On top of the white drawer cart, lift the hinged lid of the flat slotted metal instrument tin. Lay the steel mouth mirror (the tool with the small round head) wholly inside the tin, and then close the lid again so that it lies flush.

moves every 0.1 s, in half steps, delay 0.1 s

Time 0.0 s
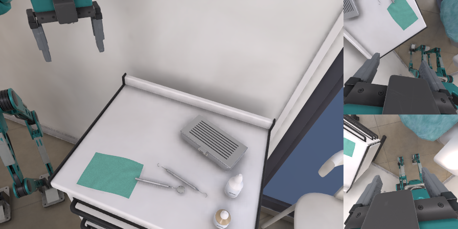C548 R378579320500600500409500459094e306536324 L457580361500600500409500459094e436544429

hold
L503500501
L516502506497496497500
L540506515495490493500
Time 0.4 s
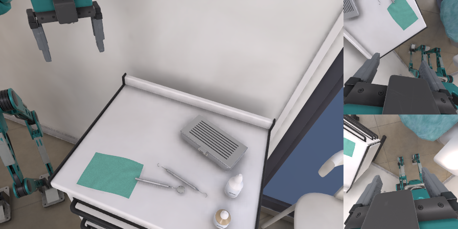C548 R378579320500600500409500459094e306536324 L457580361500600500409500459094e436544429

L563512529491484489500
L586520541487478486500
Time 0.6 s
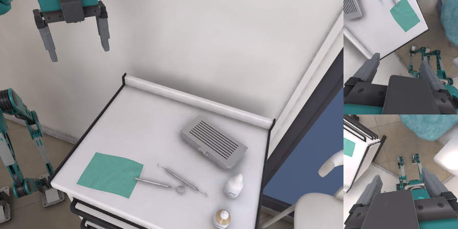C548 R378579320500600500409500459094e306536324 L461580363502600498411501455094e436545431

L602530551486474482500
L614544559487472480500
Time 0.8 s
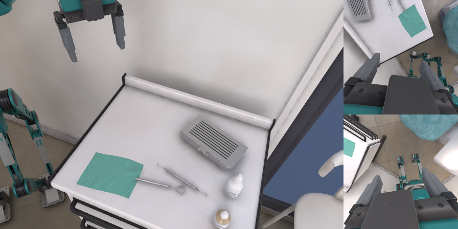C548 R378579320500600500409500459094e306536324 L470582367508599493415503448094e438549435

L620558563488470479500e516564541
L622574562490470478500e517574534
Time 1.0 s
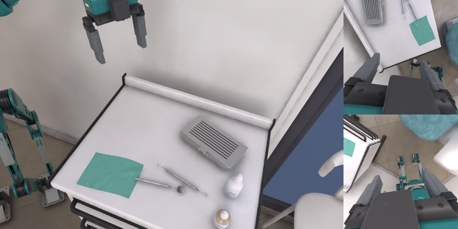C548 R378579320500600500409500459094e306536324 L483587373516598489421506439094e440556440

L616586554492474477500e520592526
L607600538496480476500e524600509
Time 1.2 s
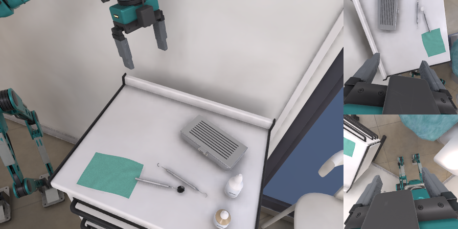C548 R378579320500600500409500459094e306537324 L496595380525596487429509430094e442564444

L594604515500486476500e521596493
L578602489502492475500e522592475
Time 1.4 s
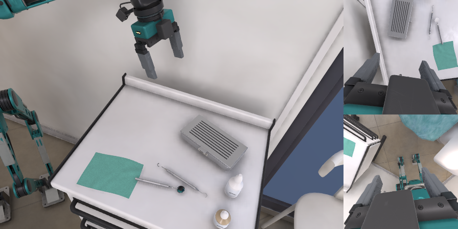C548 R378579320500600500409500459094e306536324 L508606385534593488436513424094e444576446

L565592464504498474500e519590463
L552578440505504472500e517580449
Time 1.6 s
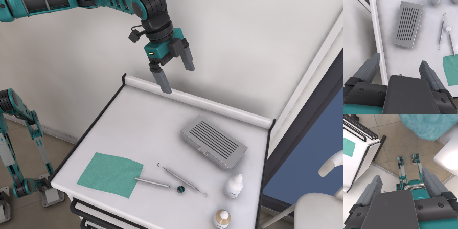C548 R378579320500600500409500459094e306537324 L517617384542590489440519422094e447586443

L537556416504508470500e512566442
L524538406505512472500e508554439
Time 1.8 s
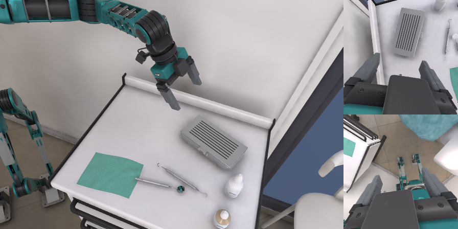C548 R378579320500600500409500459094e306536324 L523626378551586490441526423094e448595438

L517520405505514472500e506536440
L510506410504514474500e503528444
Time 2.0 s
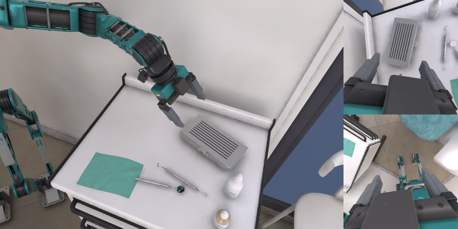C548 R378579320500600500409500459094e306536324 L526631367559580489441534427094e449601431

L502498420503514477500e503520453
L498494437503512481500e501512467
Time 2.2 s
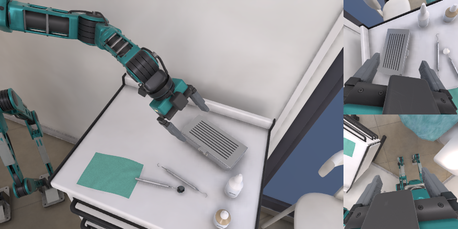C548 R378579320500600500409500459094e306536324 L527631357566574487441541430094e450604424

L498492461501508488500
L499496483
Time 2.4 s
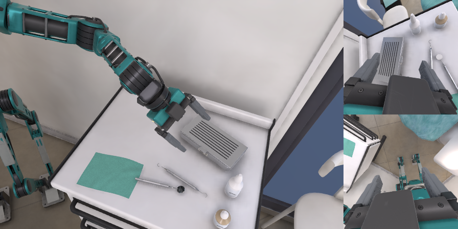C548 R378579320500600500409500459094e306537324 L527631350571569485441546434094e450606420

hold
hold
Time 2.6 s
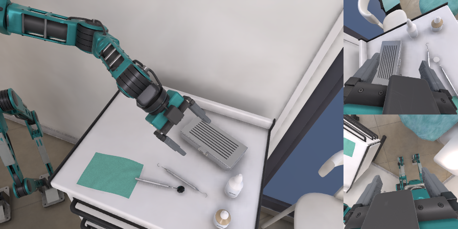C548 R378579320500600500409500459094e306536324 L527630348572568484441547434094e450606419

L500504500500500500460
L503528503503500497460
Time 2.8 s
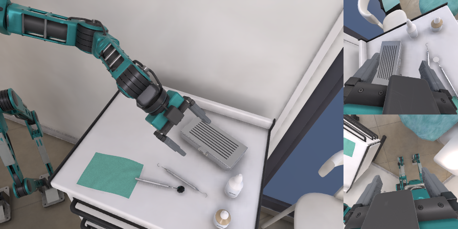C548 R378579320500600500409500459094e306536324 L526630348572568484441547435094e450606419

L510554507506500493460
L512566508506500493460
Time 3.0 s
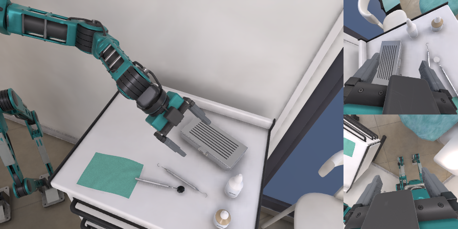C548 R378579320500600500409500459094e306536324 L527633348572567485441548435091e450607419

L510564507506500493460
L508554508507500495460
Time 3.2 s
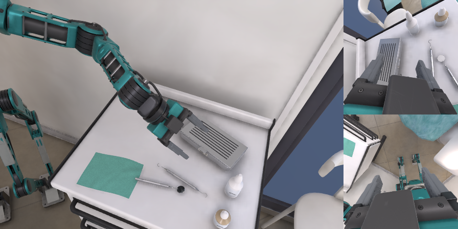C548 R378579320500600500409500459094e306536324 L528640349574566486443551436073e449609419

L507540506505500496460
L503522503503500497460
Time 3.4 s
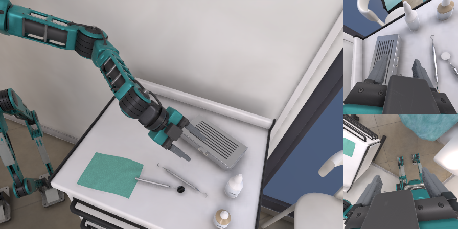C548 R378579320500600500409500459094e306536324 L529646350576564488444554437055e448611419

L500506500502500499460
L500500500500500500463
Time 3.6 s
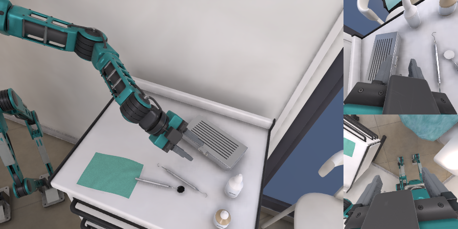C548 R378579320500600500409500459094e306536324 L530649350577563489445556438037e448612419

hold
hold
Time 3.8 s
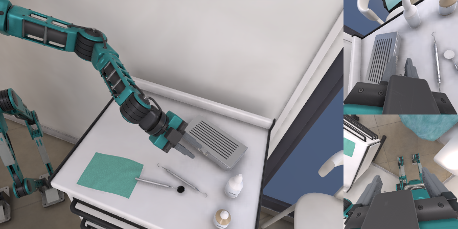C548 R378579320500600500409500459094e306536324 L530649350577563489445556438019e448612418

L500498500
hold
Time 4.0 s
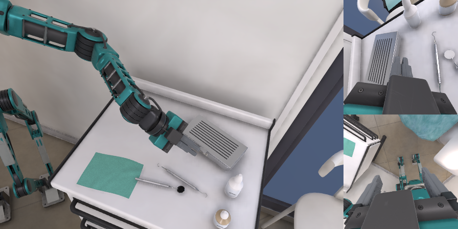C548 R378579320500600500409500459094e306536324 L530649350577563489445556438001e448612419

L500504500502500499500
L504518500508500494500
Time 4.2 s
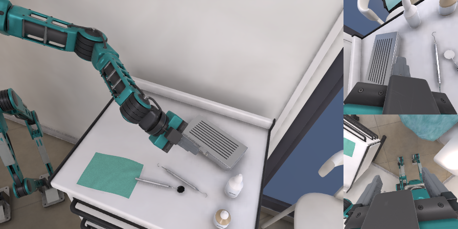C548 R378579320500600500409500459094e306536324 L530649350577563489445556438000e448612419

L507530501511500491500
L510532509509500491500
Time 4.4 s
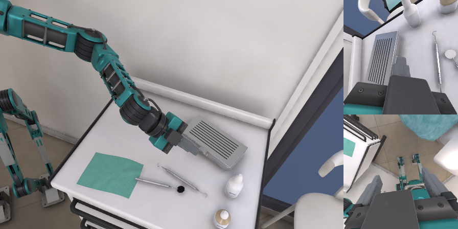C548 R378579320500600500409500459094e306536324 L530651350578562490446559440000e448613418

L513528514506500493500
L513522514503500497500
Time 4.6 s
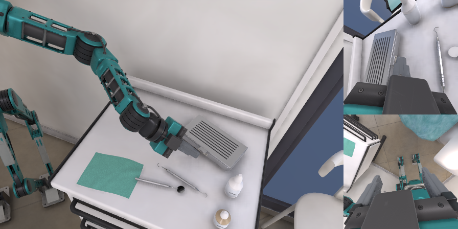C548 R378579320500600500409500459094e306536324 L531654351580560493448563442000e447615417

L509512509
L505498507
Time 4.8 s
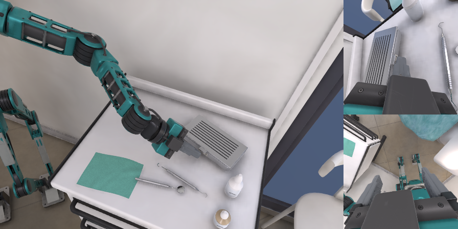C548 R378579320500600500409500459094e306536324 L533657353581558493449564443000e447616416

L504484505
L505472507
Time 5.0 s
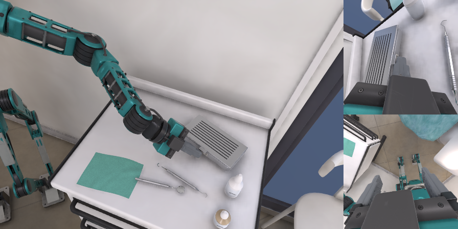C548 R378579320500600500409500459094e306536324 L533657353581559493449564443000e447616417

L509460511
L517452519498500501500
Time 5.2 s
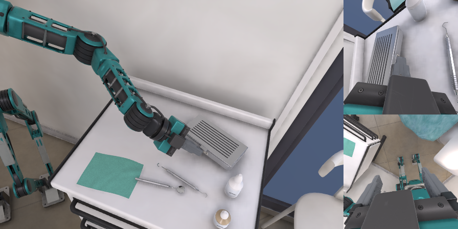C548 R378579320500600500409500459094e306536324 L534654354581559493449564443000e447614418

L522450525497500503500
L527448532495500504500
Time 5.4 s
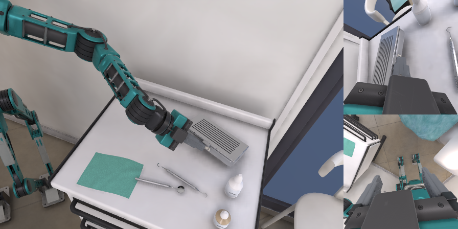C548 R378579320500600500409500459094e306536324 L535649356580559493448563442000e448612419

L531452535493500505500
L534460537493500505500
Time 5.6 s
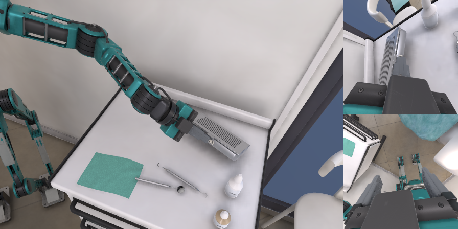C548 R378579320500600500409500459094e306536324 L538644359579560492447561441000e449609421

L534468537493500505500
L526478530493500505500
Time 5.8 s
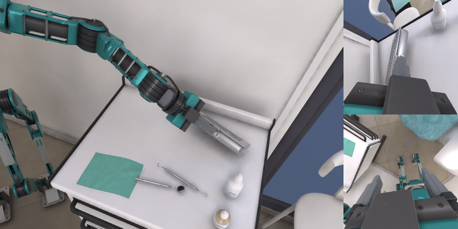C548 R378579320500600500409500459094e306536324 L542639363578562490446559440000e449607423

L520486526493498505500
L519492522492500508500
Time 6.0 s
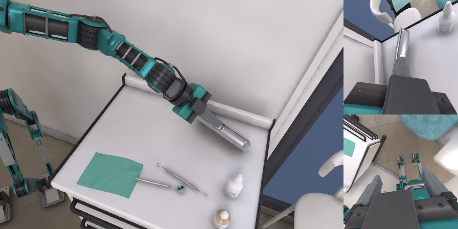C548 R378579320500600500409500459094e306536324 L545637367577563489445556438000e450606423

L518496521491500509500
L518500521486500513500
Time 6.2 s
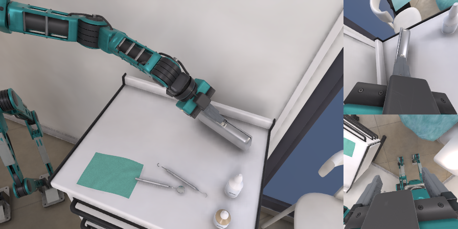C548 R378579320500600500409500459094e306536324 L547635369575565487443553437000e450605423

L514502516486500513500
L508504508492500508500
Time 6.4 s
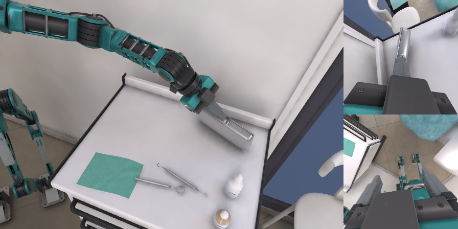C548 R378579320500600500409500459094e306536324 L549635371572568483441547434000e450604423

hold
L500506500500500500500
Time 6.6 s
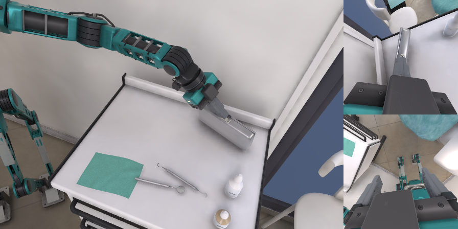C548 R378579320500600500409500459094e306536324 L550635372570569481439542433000e450604422

hold
L503506501
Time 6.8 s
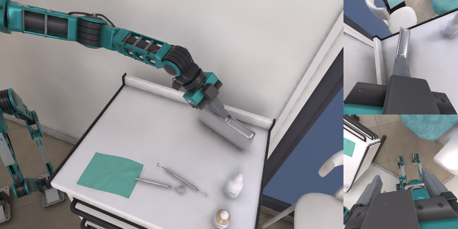C548 R378579320500600500409500459094e306536324 L550635372570569480439542432000e450604422

hold
L500506500
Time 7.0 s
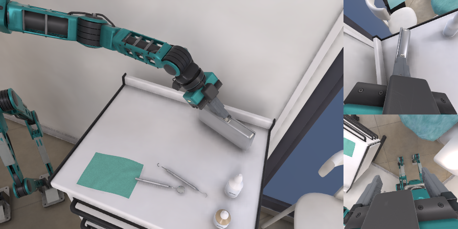C548 R378579320500600500409500459094e306536324 L550635372570569480440542432000e450604422

hold
hold
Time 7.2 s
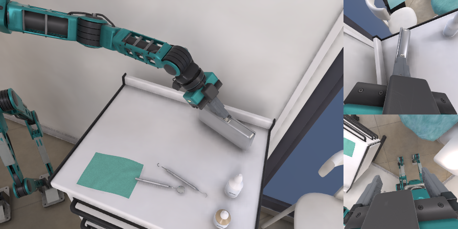C548 R378579320500600500409500459094e306536324 L550635372570569480439542432000e450604422

L500506500501500502514
hold
hold
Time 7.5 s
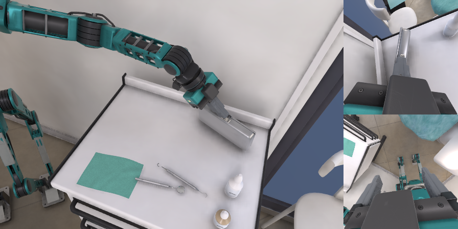C548 R378579320500600500409500459094e306536324 L550635372569569480439542432000e450604422

hold
L501508502502498499500
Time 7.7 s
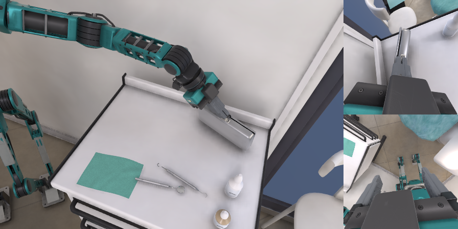C548 R378579320500600500409500459094e306536324 L550635372569569480439541432007e450604422

hold
hold
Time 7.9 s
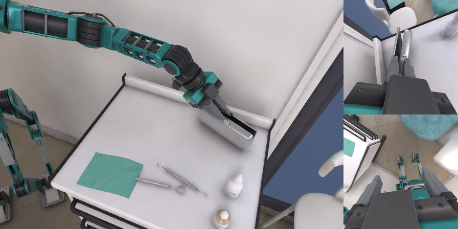C548 R378579320500600500409500459094e306536324 L550635372570569480440542432014e450604422

hold
L500508500496500506500
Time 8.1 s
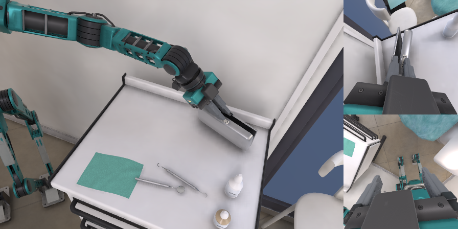C548 R378579320500600500409500459094e306536324 L550635372570569480440542432014e450604423

L497508497493502510500
L494506496501508508500
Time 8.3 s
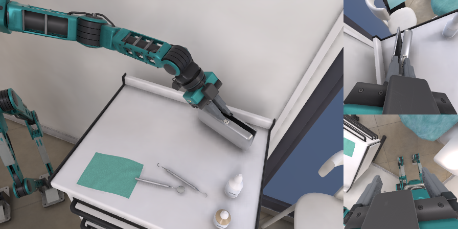C548 R378579320500600500409500459094e306536324 L550635372569570479439540431014e450604422

L489504496509516505500
L488502497512520501500
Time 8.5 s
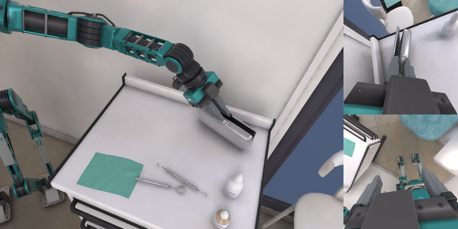C548 R378579320500600500409500459094e306537324 L549635372566571477436537433014e450603422

L488500499513522501500
L487500495514522502500
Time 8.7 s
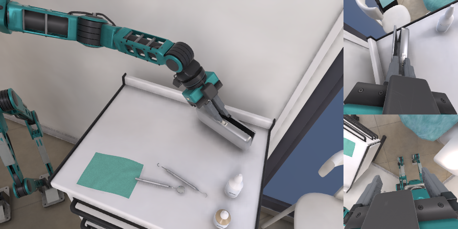C548 R378579320500600500409500459094e306537324 L548635371564573475431540440014e450603423

L486502493514522502500
L486502493514522502500
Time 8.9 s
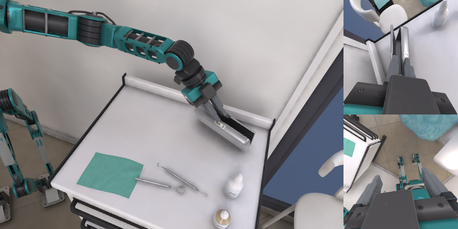C548 R378579320500600500409500459094e306537324 L547635371561575474426542448014e450603423

L487502495514520502500
L488502492512518503500
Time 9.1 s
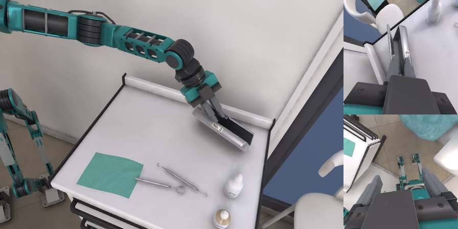C548 R378579320500600500409500459094e306536324 L545635370558577473421544457014e450602422

L489502494512516503500
L491502495512516503500
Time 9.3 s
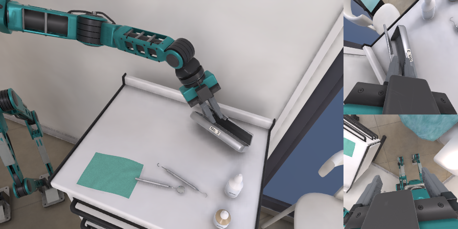C548 R378579320500600500409500459094e306536324 L544635369555578472418545465014e450602422

L491504495512514501500
L490506491508508499500
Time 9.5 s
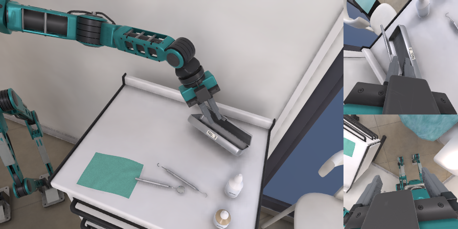C548 R378579320500600500409500459094e306536324 L542635368553580472416546472014e451602420

L488506488507502497500
L491504489507500497500
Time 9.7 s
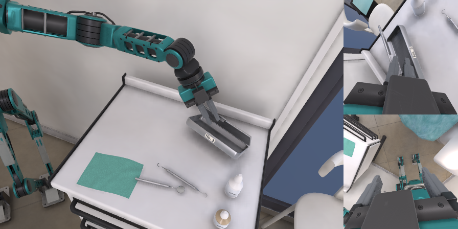C548 R378579320500600500409500459094e306536324 L541635367552581473415547477014e451602420

L491504491
L492504492501500497500
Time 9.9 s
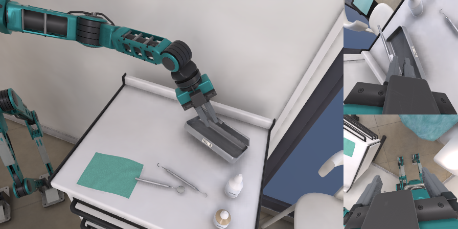C548 R378579320500600500409500459094e306536324 L540635366554581475416549479014e450602421

L496502495500498500500
L504498498495498504500
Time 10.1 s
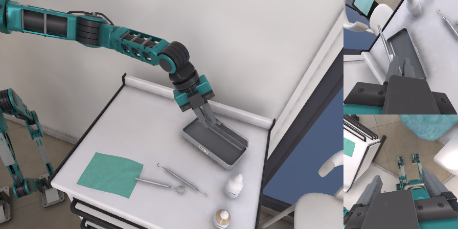C548 R378579320500600500409500459094e306536324 L539635365554580475416551479014e450602421

L507492497491498509500
L512490501489494505500
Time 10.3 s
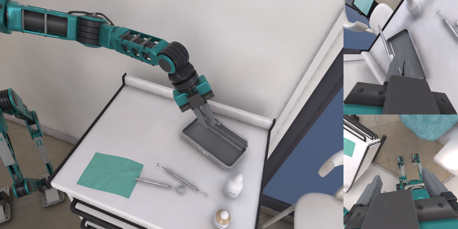C548 R378579320500600500409500459094e306537324 L539635364554581475416549478014e450602421

L514486507487488501500
L516486511487484499500
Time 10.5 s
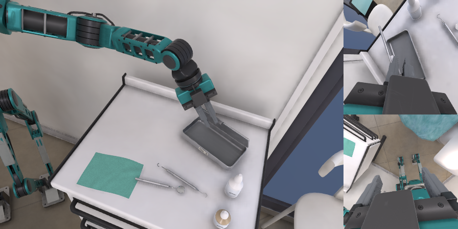C548 R378579320500600500409500459094e306537324 L540634364552581473415546475014e451602419

L516486512486484498500e501490513
L517488514487482499500
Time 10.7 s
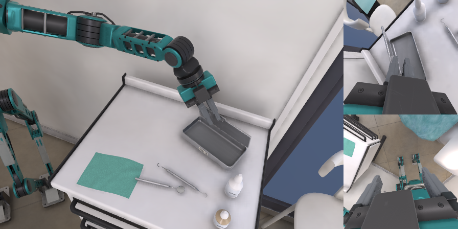C548 R378579320500600500409500459094e306536324 L542632366554580472417544467014e451602420

L519490518487482499500
L520494515488482499500
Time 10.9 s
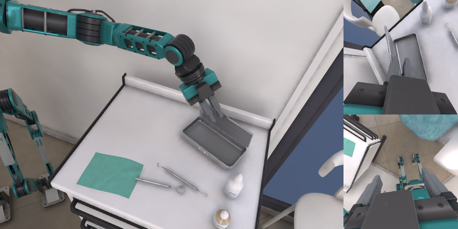C548 R378579320500600500409500459094e306536324 L544631367556578471419543459014e451600421

L522494519488482499500
L525494522484476498500
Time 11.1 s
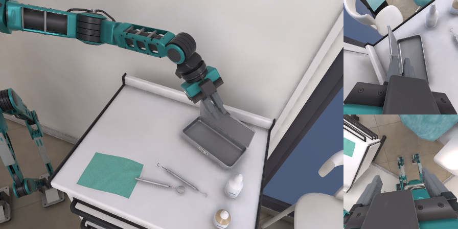C548 R378579320500600500409500459094e306536324 L546630369558576472423541452014e451600421

L530496528484472498500
L519500518489482500500
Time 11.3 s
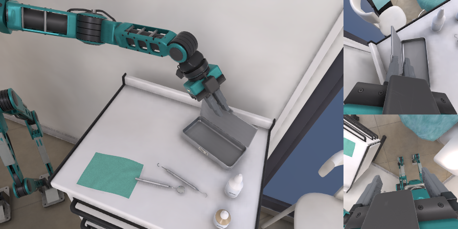C548 R378579320500600500409500459094e306536324 L548630372561574473427538443014e451600421

L506500504
hold
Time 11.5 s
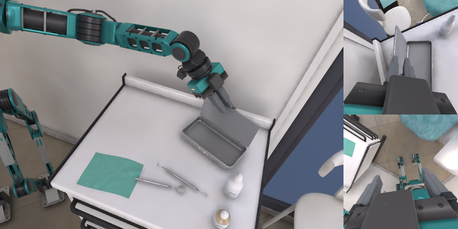C548 R378579320500600500409500459094e306536324 L551630374563573474432535436014e451600420

hold
L474502470500498500509
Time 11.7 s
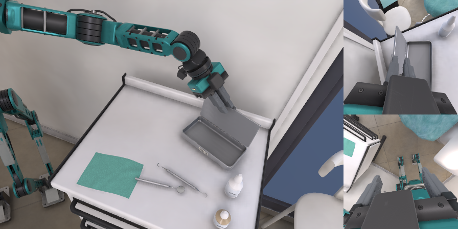C548 R378579320500600500409500459094e306536324 L551629374563573474432535435014e451600420

L445506441498494501500
L435514433493486505500
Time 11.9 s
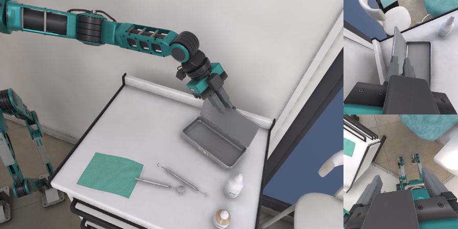C548 R378579320500600500409500459094e306536324 L549629371563573474433535435014e451601421

L436522434489480509500
L437526436487476510500
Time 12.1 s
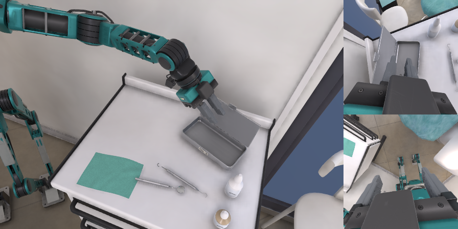C548 R378579320500600500409500459094e306536324 L542631364563574476435533431023e450602423

L438528440487472510500
L439528442485470511500
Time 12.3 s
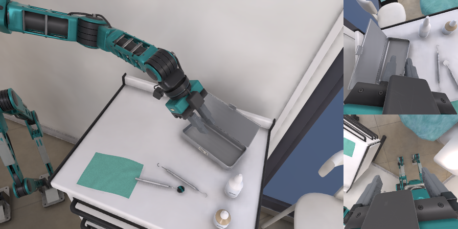C548 R378579320500600500409500459094e306536324 L534634357563575478441527424023e450604422

L438530440485472511500
L439530442485472511500
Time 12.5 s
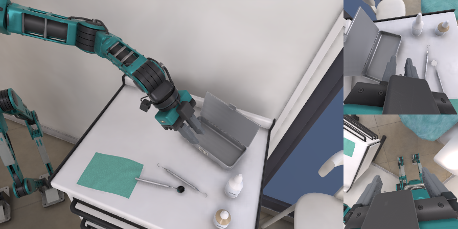C548 R378579320500600500409500459094e306536324 L528637350562576481449520416023e450607419

L439530442485472511500
L438530440485472511500
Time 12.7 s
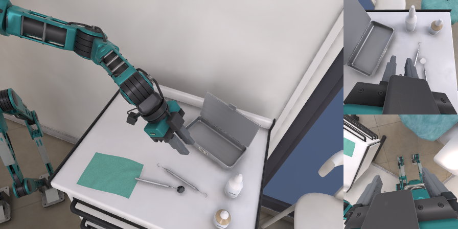C548 R378579320500600500409500459094e306536324 L521640344561578483458514410023e449610415

L439532442487474510500e489522455
L449534450490480507500e489518461
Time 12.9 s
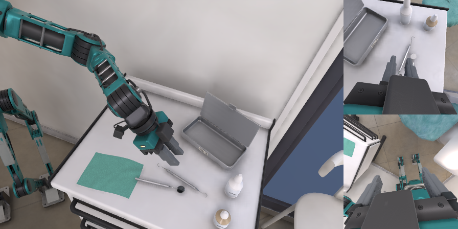C548 R378579320500600500409500459094e306536324 L514643337559579485467507406023e447613409

L464530463493486505500
L481518482497492503500
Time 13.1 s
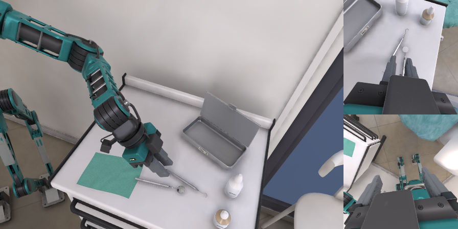C548 R378579320500600500409500459094e306536324 L508647331558580487475502403023e446615405

L493504494498498501500
hold
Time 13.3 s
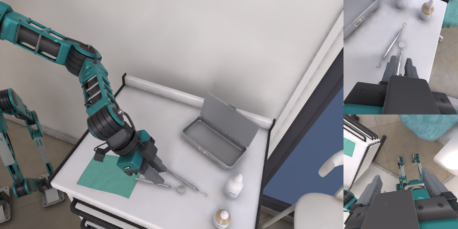C548 R378579320500600500409500459094e306536324 L505649329558581488479501402023e445617403

hold
L496524502
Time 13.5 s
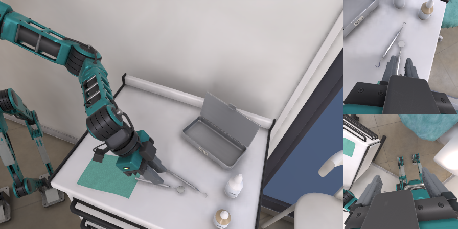C548 R378579320500600500409500459094e306536324 L505649329558581488479500402023e445617403

L490546502
L492546501
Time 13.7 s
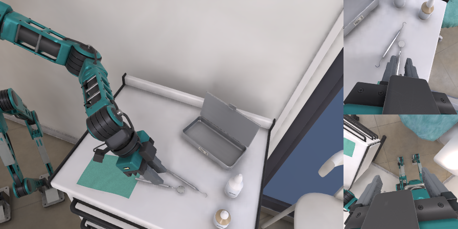C548 R378579320500600500409500459094e306536324 L505651329558581488479500402023e445617403

L498532501
L500522500
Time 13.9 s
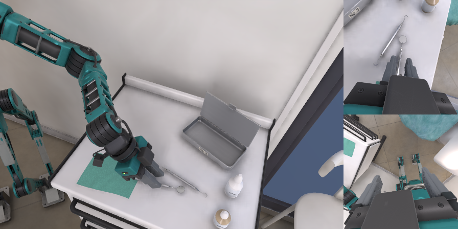C548 R378579320500600500409500459094e306536324 L504656329558581487478500402023e444619404

L500512500
L498506501
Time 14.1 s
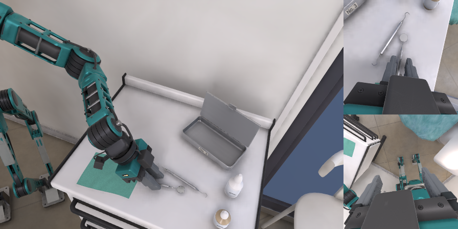C548 R378579320500600500409500459094e306536324 L504659329558581488479500402023e444620404

hold
hold
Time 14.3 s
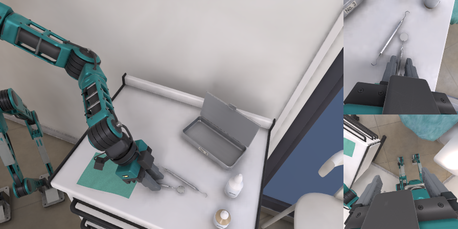C548 R378579320500600500409500459094e306536324 L504660330558581487478500402023e444621404

hold
L500500500500500500477
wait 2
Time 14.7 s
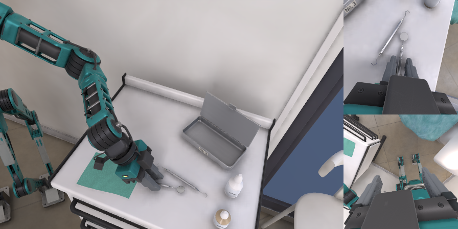C548 R378579320500600500409500459094e306536324 L504660330558581487478500402023e444621404

hold
hold
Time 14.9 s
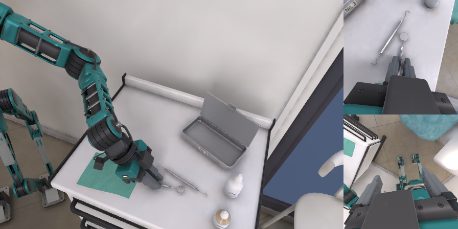C548 R378579320500600500409500459094e306536324 L504660330558581487478500402011e444621404

hold
L503478503500504500500
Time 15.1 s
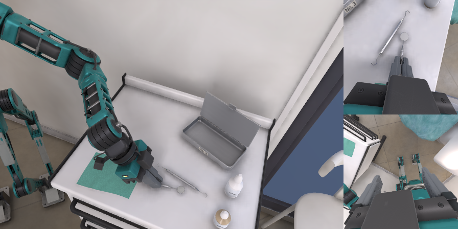C548 R378579320500600500409500459094e306536324 L504660330558581487478500402007e444621404

L510440507502512499500
L528432523504520498500
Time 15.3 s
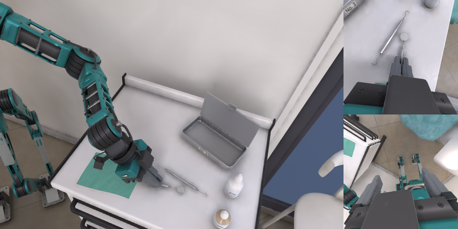C548 R378579320500600500409500459094e306536324 L504658330557581487477500403007e444620405

L551460545505528498500
L568486560505532498500
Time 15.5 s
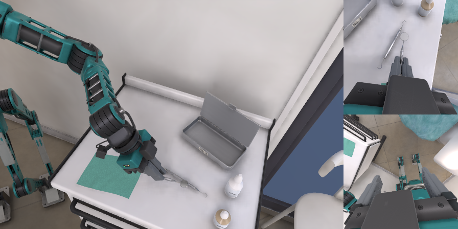C548 R378579320500600500409500459094e306536324 L507650332557581484470502405007e446617408

L572496564505532498500
L571498567505530498500
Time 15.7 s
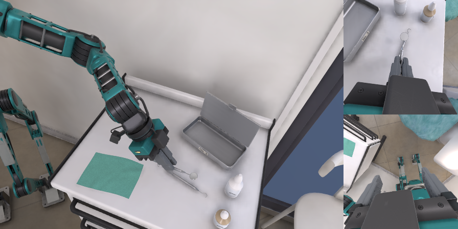C548 R378579320500600500409500459094e306536324 L514648338555581479458504409007e448614414

L571498567505530498500
L570500565505528496500
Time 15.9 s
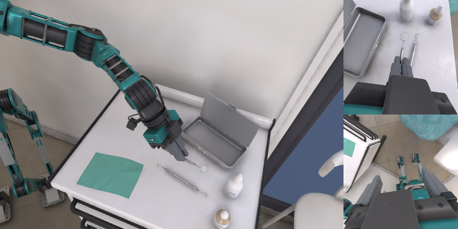C548 R378579320500600500409500459094e306536324 L522648346553581474448507415007e448611418

L571500567505524496500
L566502560504516498500
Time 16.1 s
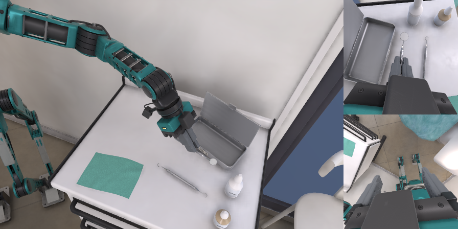C548 R378579320500600500409500459094e306536324 L530648353551581469439508421007e449609420

L554504548
L536504532
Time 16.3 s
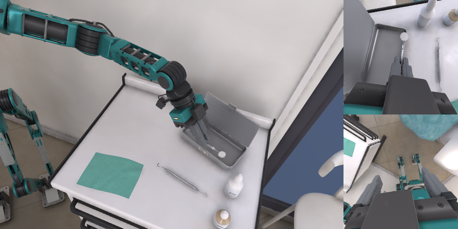C548 R378579320500600500409500459094e306536324 L538648360549581467434510425007e449608418

hold
hold
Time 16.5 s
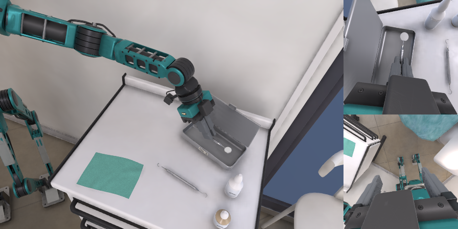C548 R378579320500600500409500459094e306536324 L542649364549581467434509426007e450607415

hold
L500500500
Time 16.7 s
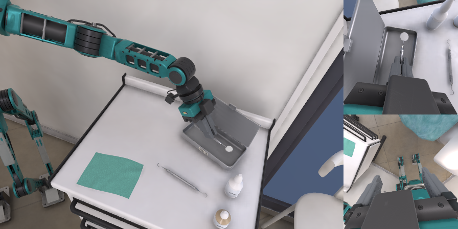C548 R378579320500600500409500459094e306536324 L542649364549581467434510426007e450607415

L501510502
L501530502
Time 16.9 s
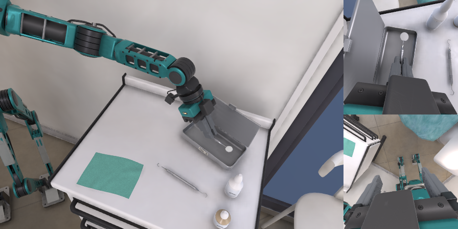C548 R378579320500600500409500459094e306536324 L542649364549581467434510426007e450607415

L500540500
L500536500
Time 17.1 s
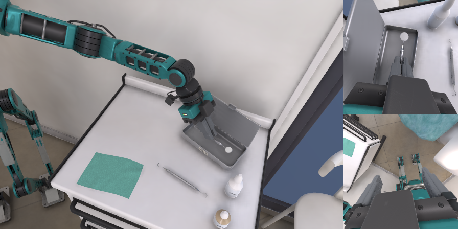C548 R378579320500600500409500459094e306536324 L543652364549581467434510426007e449608415

L500524500
L498516501
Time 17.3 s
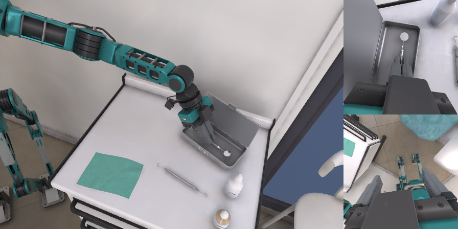C548 R378579320500600500409500459094e306536324 L543656364549581467434510426007e449609414

L500508500
L500502500
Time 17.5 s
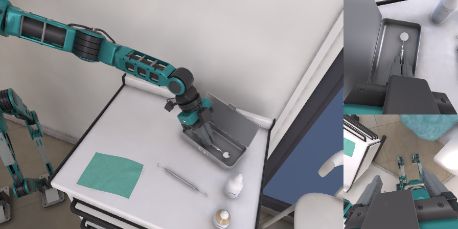C548 R378579320500600500409500459094e306536324 L542658364549581467434510426007e449610414

hold
hold
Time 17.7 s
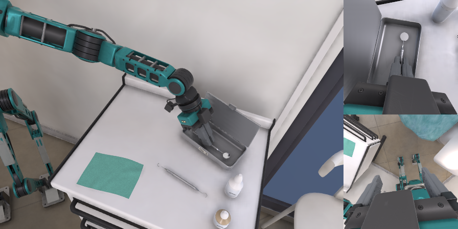C548 R378579320500600500409500459094e306536324 L543658364549581467434510426007e449610413

hold
L500500500500502500517
hold
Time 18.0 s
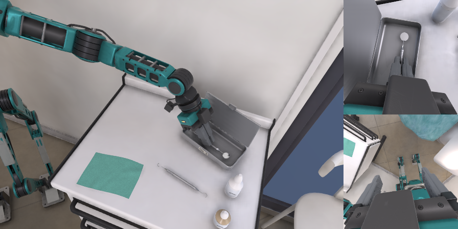C548 R378579320500600500409500459094e306536324 L542658364549581467434510426007e449610413

hold
hold
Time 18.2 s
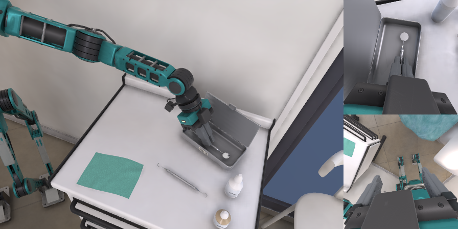C548 R378579320500600500409500459094e306536324 L542658364549581467433510426010e449610413

hold
hold
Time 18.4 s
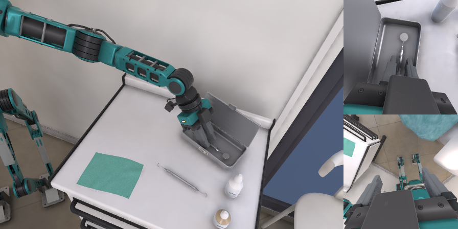C548 R378579320500600500409500459094e306536324 L542658364549581467433510426024e449610413

L498478496
L495440493496500500500
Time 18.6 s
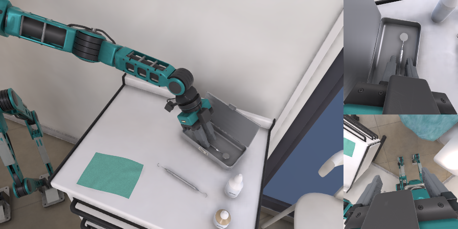C548 R378579320500600500409500459094e306536324 L542658364549581467433510426024e449610413

L501414502490500502500
L517412519485500506500
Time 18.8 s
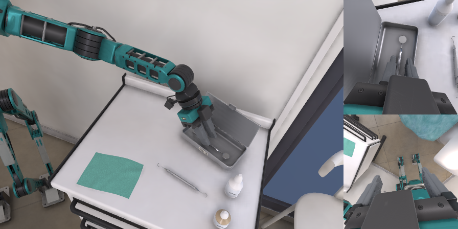C548 R378579320500600500409500459094e306536324 L542652364549580466433509426024e449609416

L527432525485500506500
L522460521491500504500
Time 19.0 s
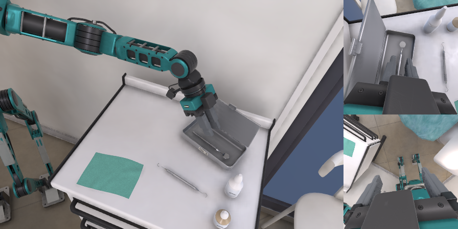C548 R378579320500600500409500459094e306536324 L544642365547579461433504426024e450605415

L519474518
L520478520496498500500
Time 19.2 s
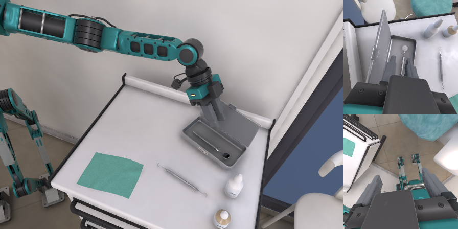C548 R378579320500600500409500459094e306536324 L546637368546578458433499426024e451600412

Re501500502 L515480515496500500500e500434456
L505490507498502501500e500442461
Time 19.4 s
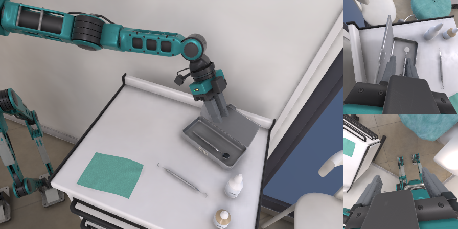C548 R378579320500600500409500459094e306536324 L548635370546578457433498425024e451596409

hold
hold
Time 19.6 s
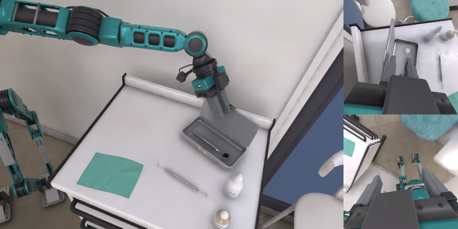C548 R378579320500600500409500459094e306536324 L549633371545578456433497426024e451589405

L500500500
hold
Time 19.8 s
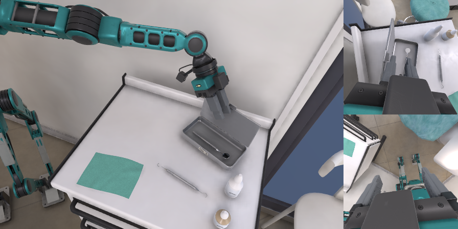C548 R378579320500600500409500459094e306536324 L549633371545578456433497426024e451589405

hold
L504494505505498496500e502540530
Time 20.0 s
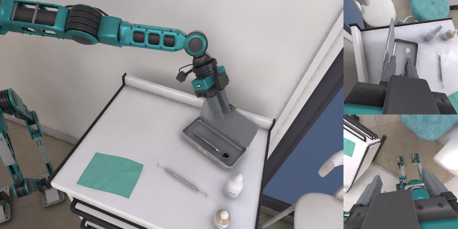C548 R378579320500600500409500459094e306536324 L549633371545578456433497426024e451588404

L500488500509498491500e502570554
L493486499511500491500e500554544
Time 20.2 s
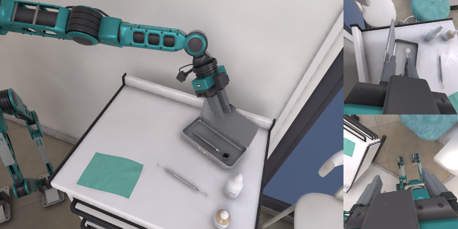C548 R378579320500600500409500459094e306537325 L549633371546578458433499426024e451592407

L496478500510500489500
L499474498513500485500
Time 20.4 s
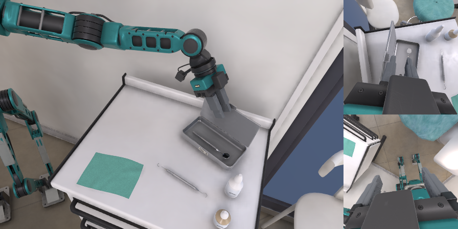C548 R378579320500600500409500459094e306536324 L549631371549578461433505426024e451598412

L505474502516500482500
L509472505516500482500
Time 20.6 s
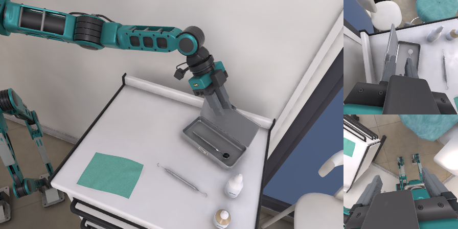C548 R378579320500600500409500459094e306536324 L548628371554577465434512426024e451600415

L516476511516500486500
L522488519509500491500
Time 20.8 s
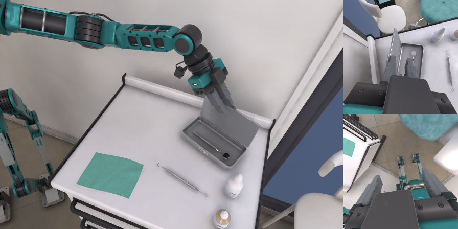C548 R378579320500600500409500459094e306536324 L549625371559575470435522427024e451600416

L519500518503500497500
L509502511
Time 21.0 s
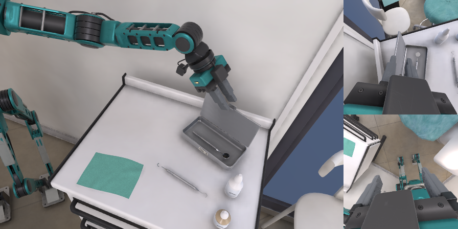C548 R378579320500600500409500459094e306536324 L552624373562574473436527428024e451599415

hold
hold
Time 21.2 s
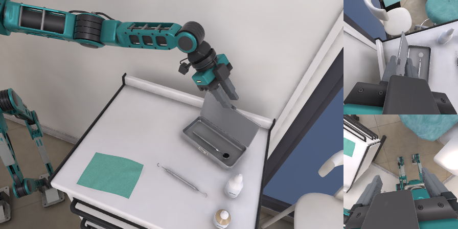C548 R378579320500600500409500459094e306536324 L553624375562574473436527428024e451598414

L504522505500500500506
L505540507501500497500
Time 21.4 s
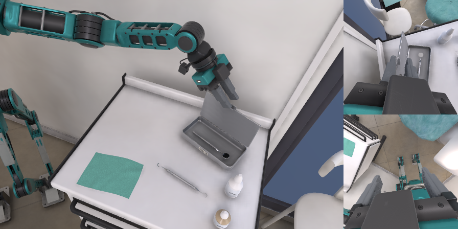C548 R378579320500600500409500459094e306536324 L553624375562574473436527428024e451598414

L490530487505500496500
L472510466508500492500
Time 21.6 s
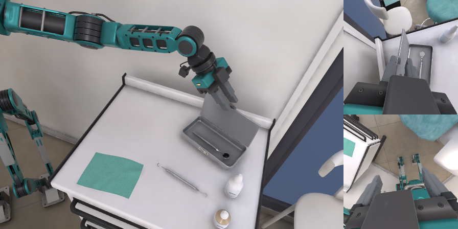C548 R378579320500600500409500459094e306536324 L553628375562574473436528428026e451600415

L461506456511500491500
L461516456511502491500
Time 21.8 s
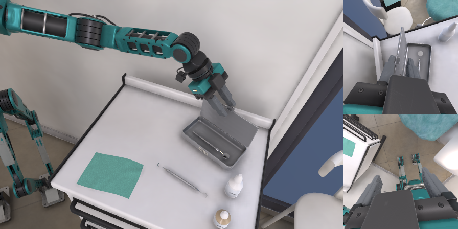C548 R378579320500600500409500459094e306536324 L550629372565572476437532429030e450603418

L470526463511502491500
L479536472513500490500
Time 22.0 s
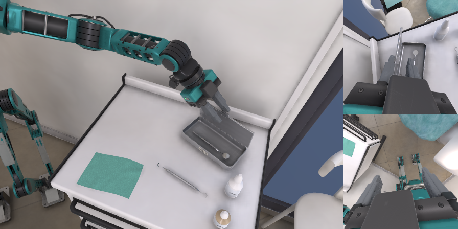C548 R378579320500600500409500459094e306536324 L546631367567571478438537431030e450605421

L480550474513500490500
L480564474514500492500
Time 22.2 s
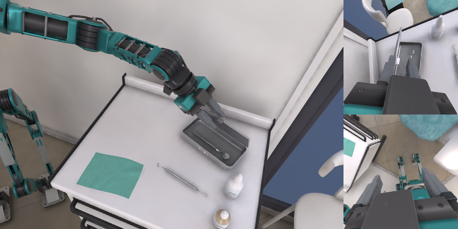C548 R378579320500600500409500459094e306536324 L543633363571568482440544433030e449607421

L487572480514500492500
L487558482509500491500
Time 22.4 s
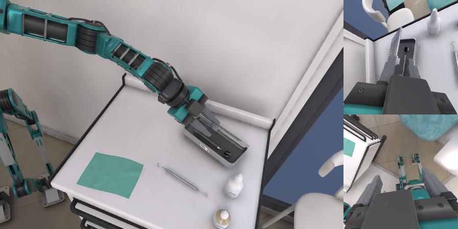C548 R378579320500600500409500459094e306536324 L540639361573567485442549435030e449610421

L488542488506500493500
L494538492505500496500
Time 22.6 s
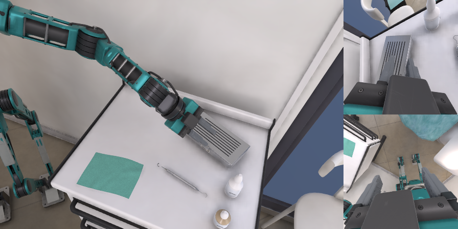C548 R378579320500600500409500459094e306537324 L539646359575565488444554437030e448613420

L498534496
L497526499
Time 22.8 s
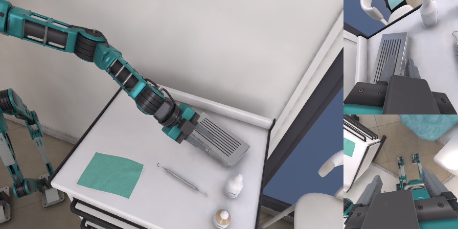C548 R378579320500600500409500459094e306536324 L538650358577563489445556438030e447614419

L498512501
L500504500
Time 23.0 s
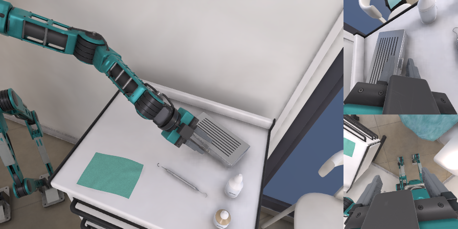C548 R378579320500600500409500459094e306536324 L538653357577563489445556438030e447616418

hold
hold
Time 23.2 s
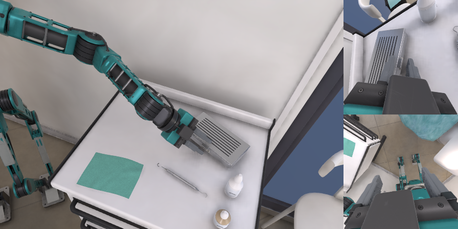C548 R378579320500600500409500459094e306536324 L538654357577563489445556438030e447616418

L492488492
L484474483
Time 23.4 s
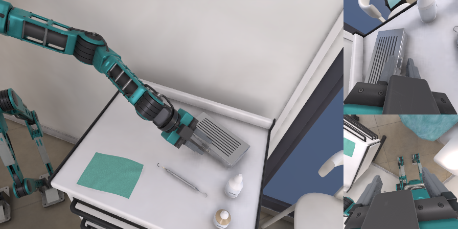C548 R378579320500600500409500459094e306536324 L538654357577563489445556438030e447616418

L478460486495500504500
L473448492491500509500
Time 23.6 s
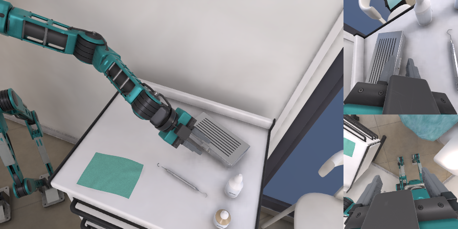C548 R378579320500600500409500459094e306536324 L535650355576564489445556438030e447615418

L469436503491500509500e508464534
L469432509491500509500
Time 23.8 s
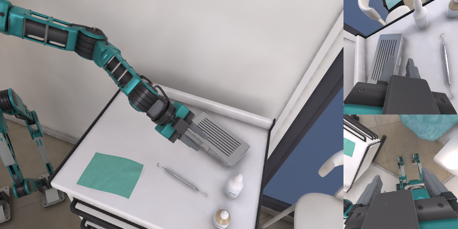C548 R378579320500600500409500459094e306536324 L532644355574566486443551436030e448613421

L482456508
L493488503
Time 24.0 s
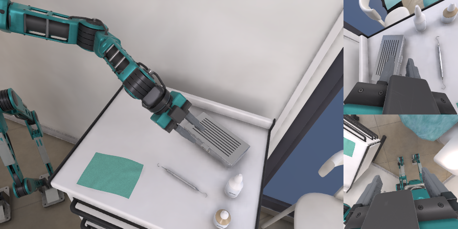C548 R378579320500600500409500459094e306536324 L529636356573567484442548434030e449609425

hold
hold
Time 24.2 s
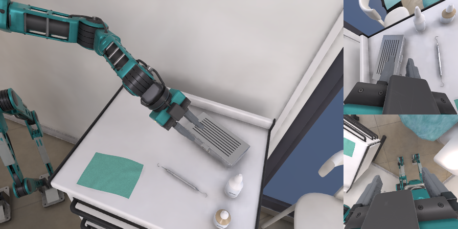C548 R378579320500600500409500459094e306536324 L529636356572567484441547434030e449608426

hold
hold
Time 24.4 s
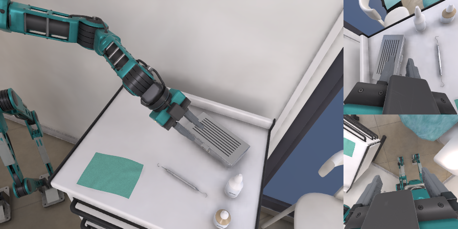C548 R378579320500600500409500459094e306536324 L529636356572567484441547434030e449608426

hold
hold
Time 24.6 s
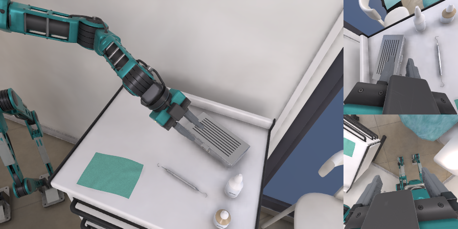C548 R378579320500600500409500459094e306536324 L529636356572567484441547434030e449608426

hold
hold
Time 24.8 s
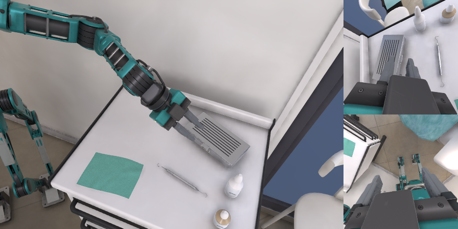C548 R378579320500600500409500459094e306536324 L529636356572567484441547434030e449608426

hold
hold
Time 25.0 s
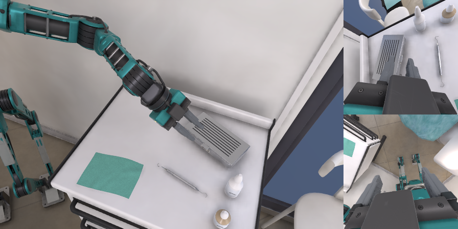C548 R378579320500600500409500459094e306536324 L529636356572567484441547434030e449608426

done
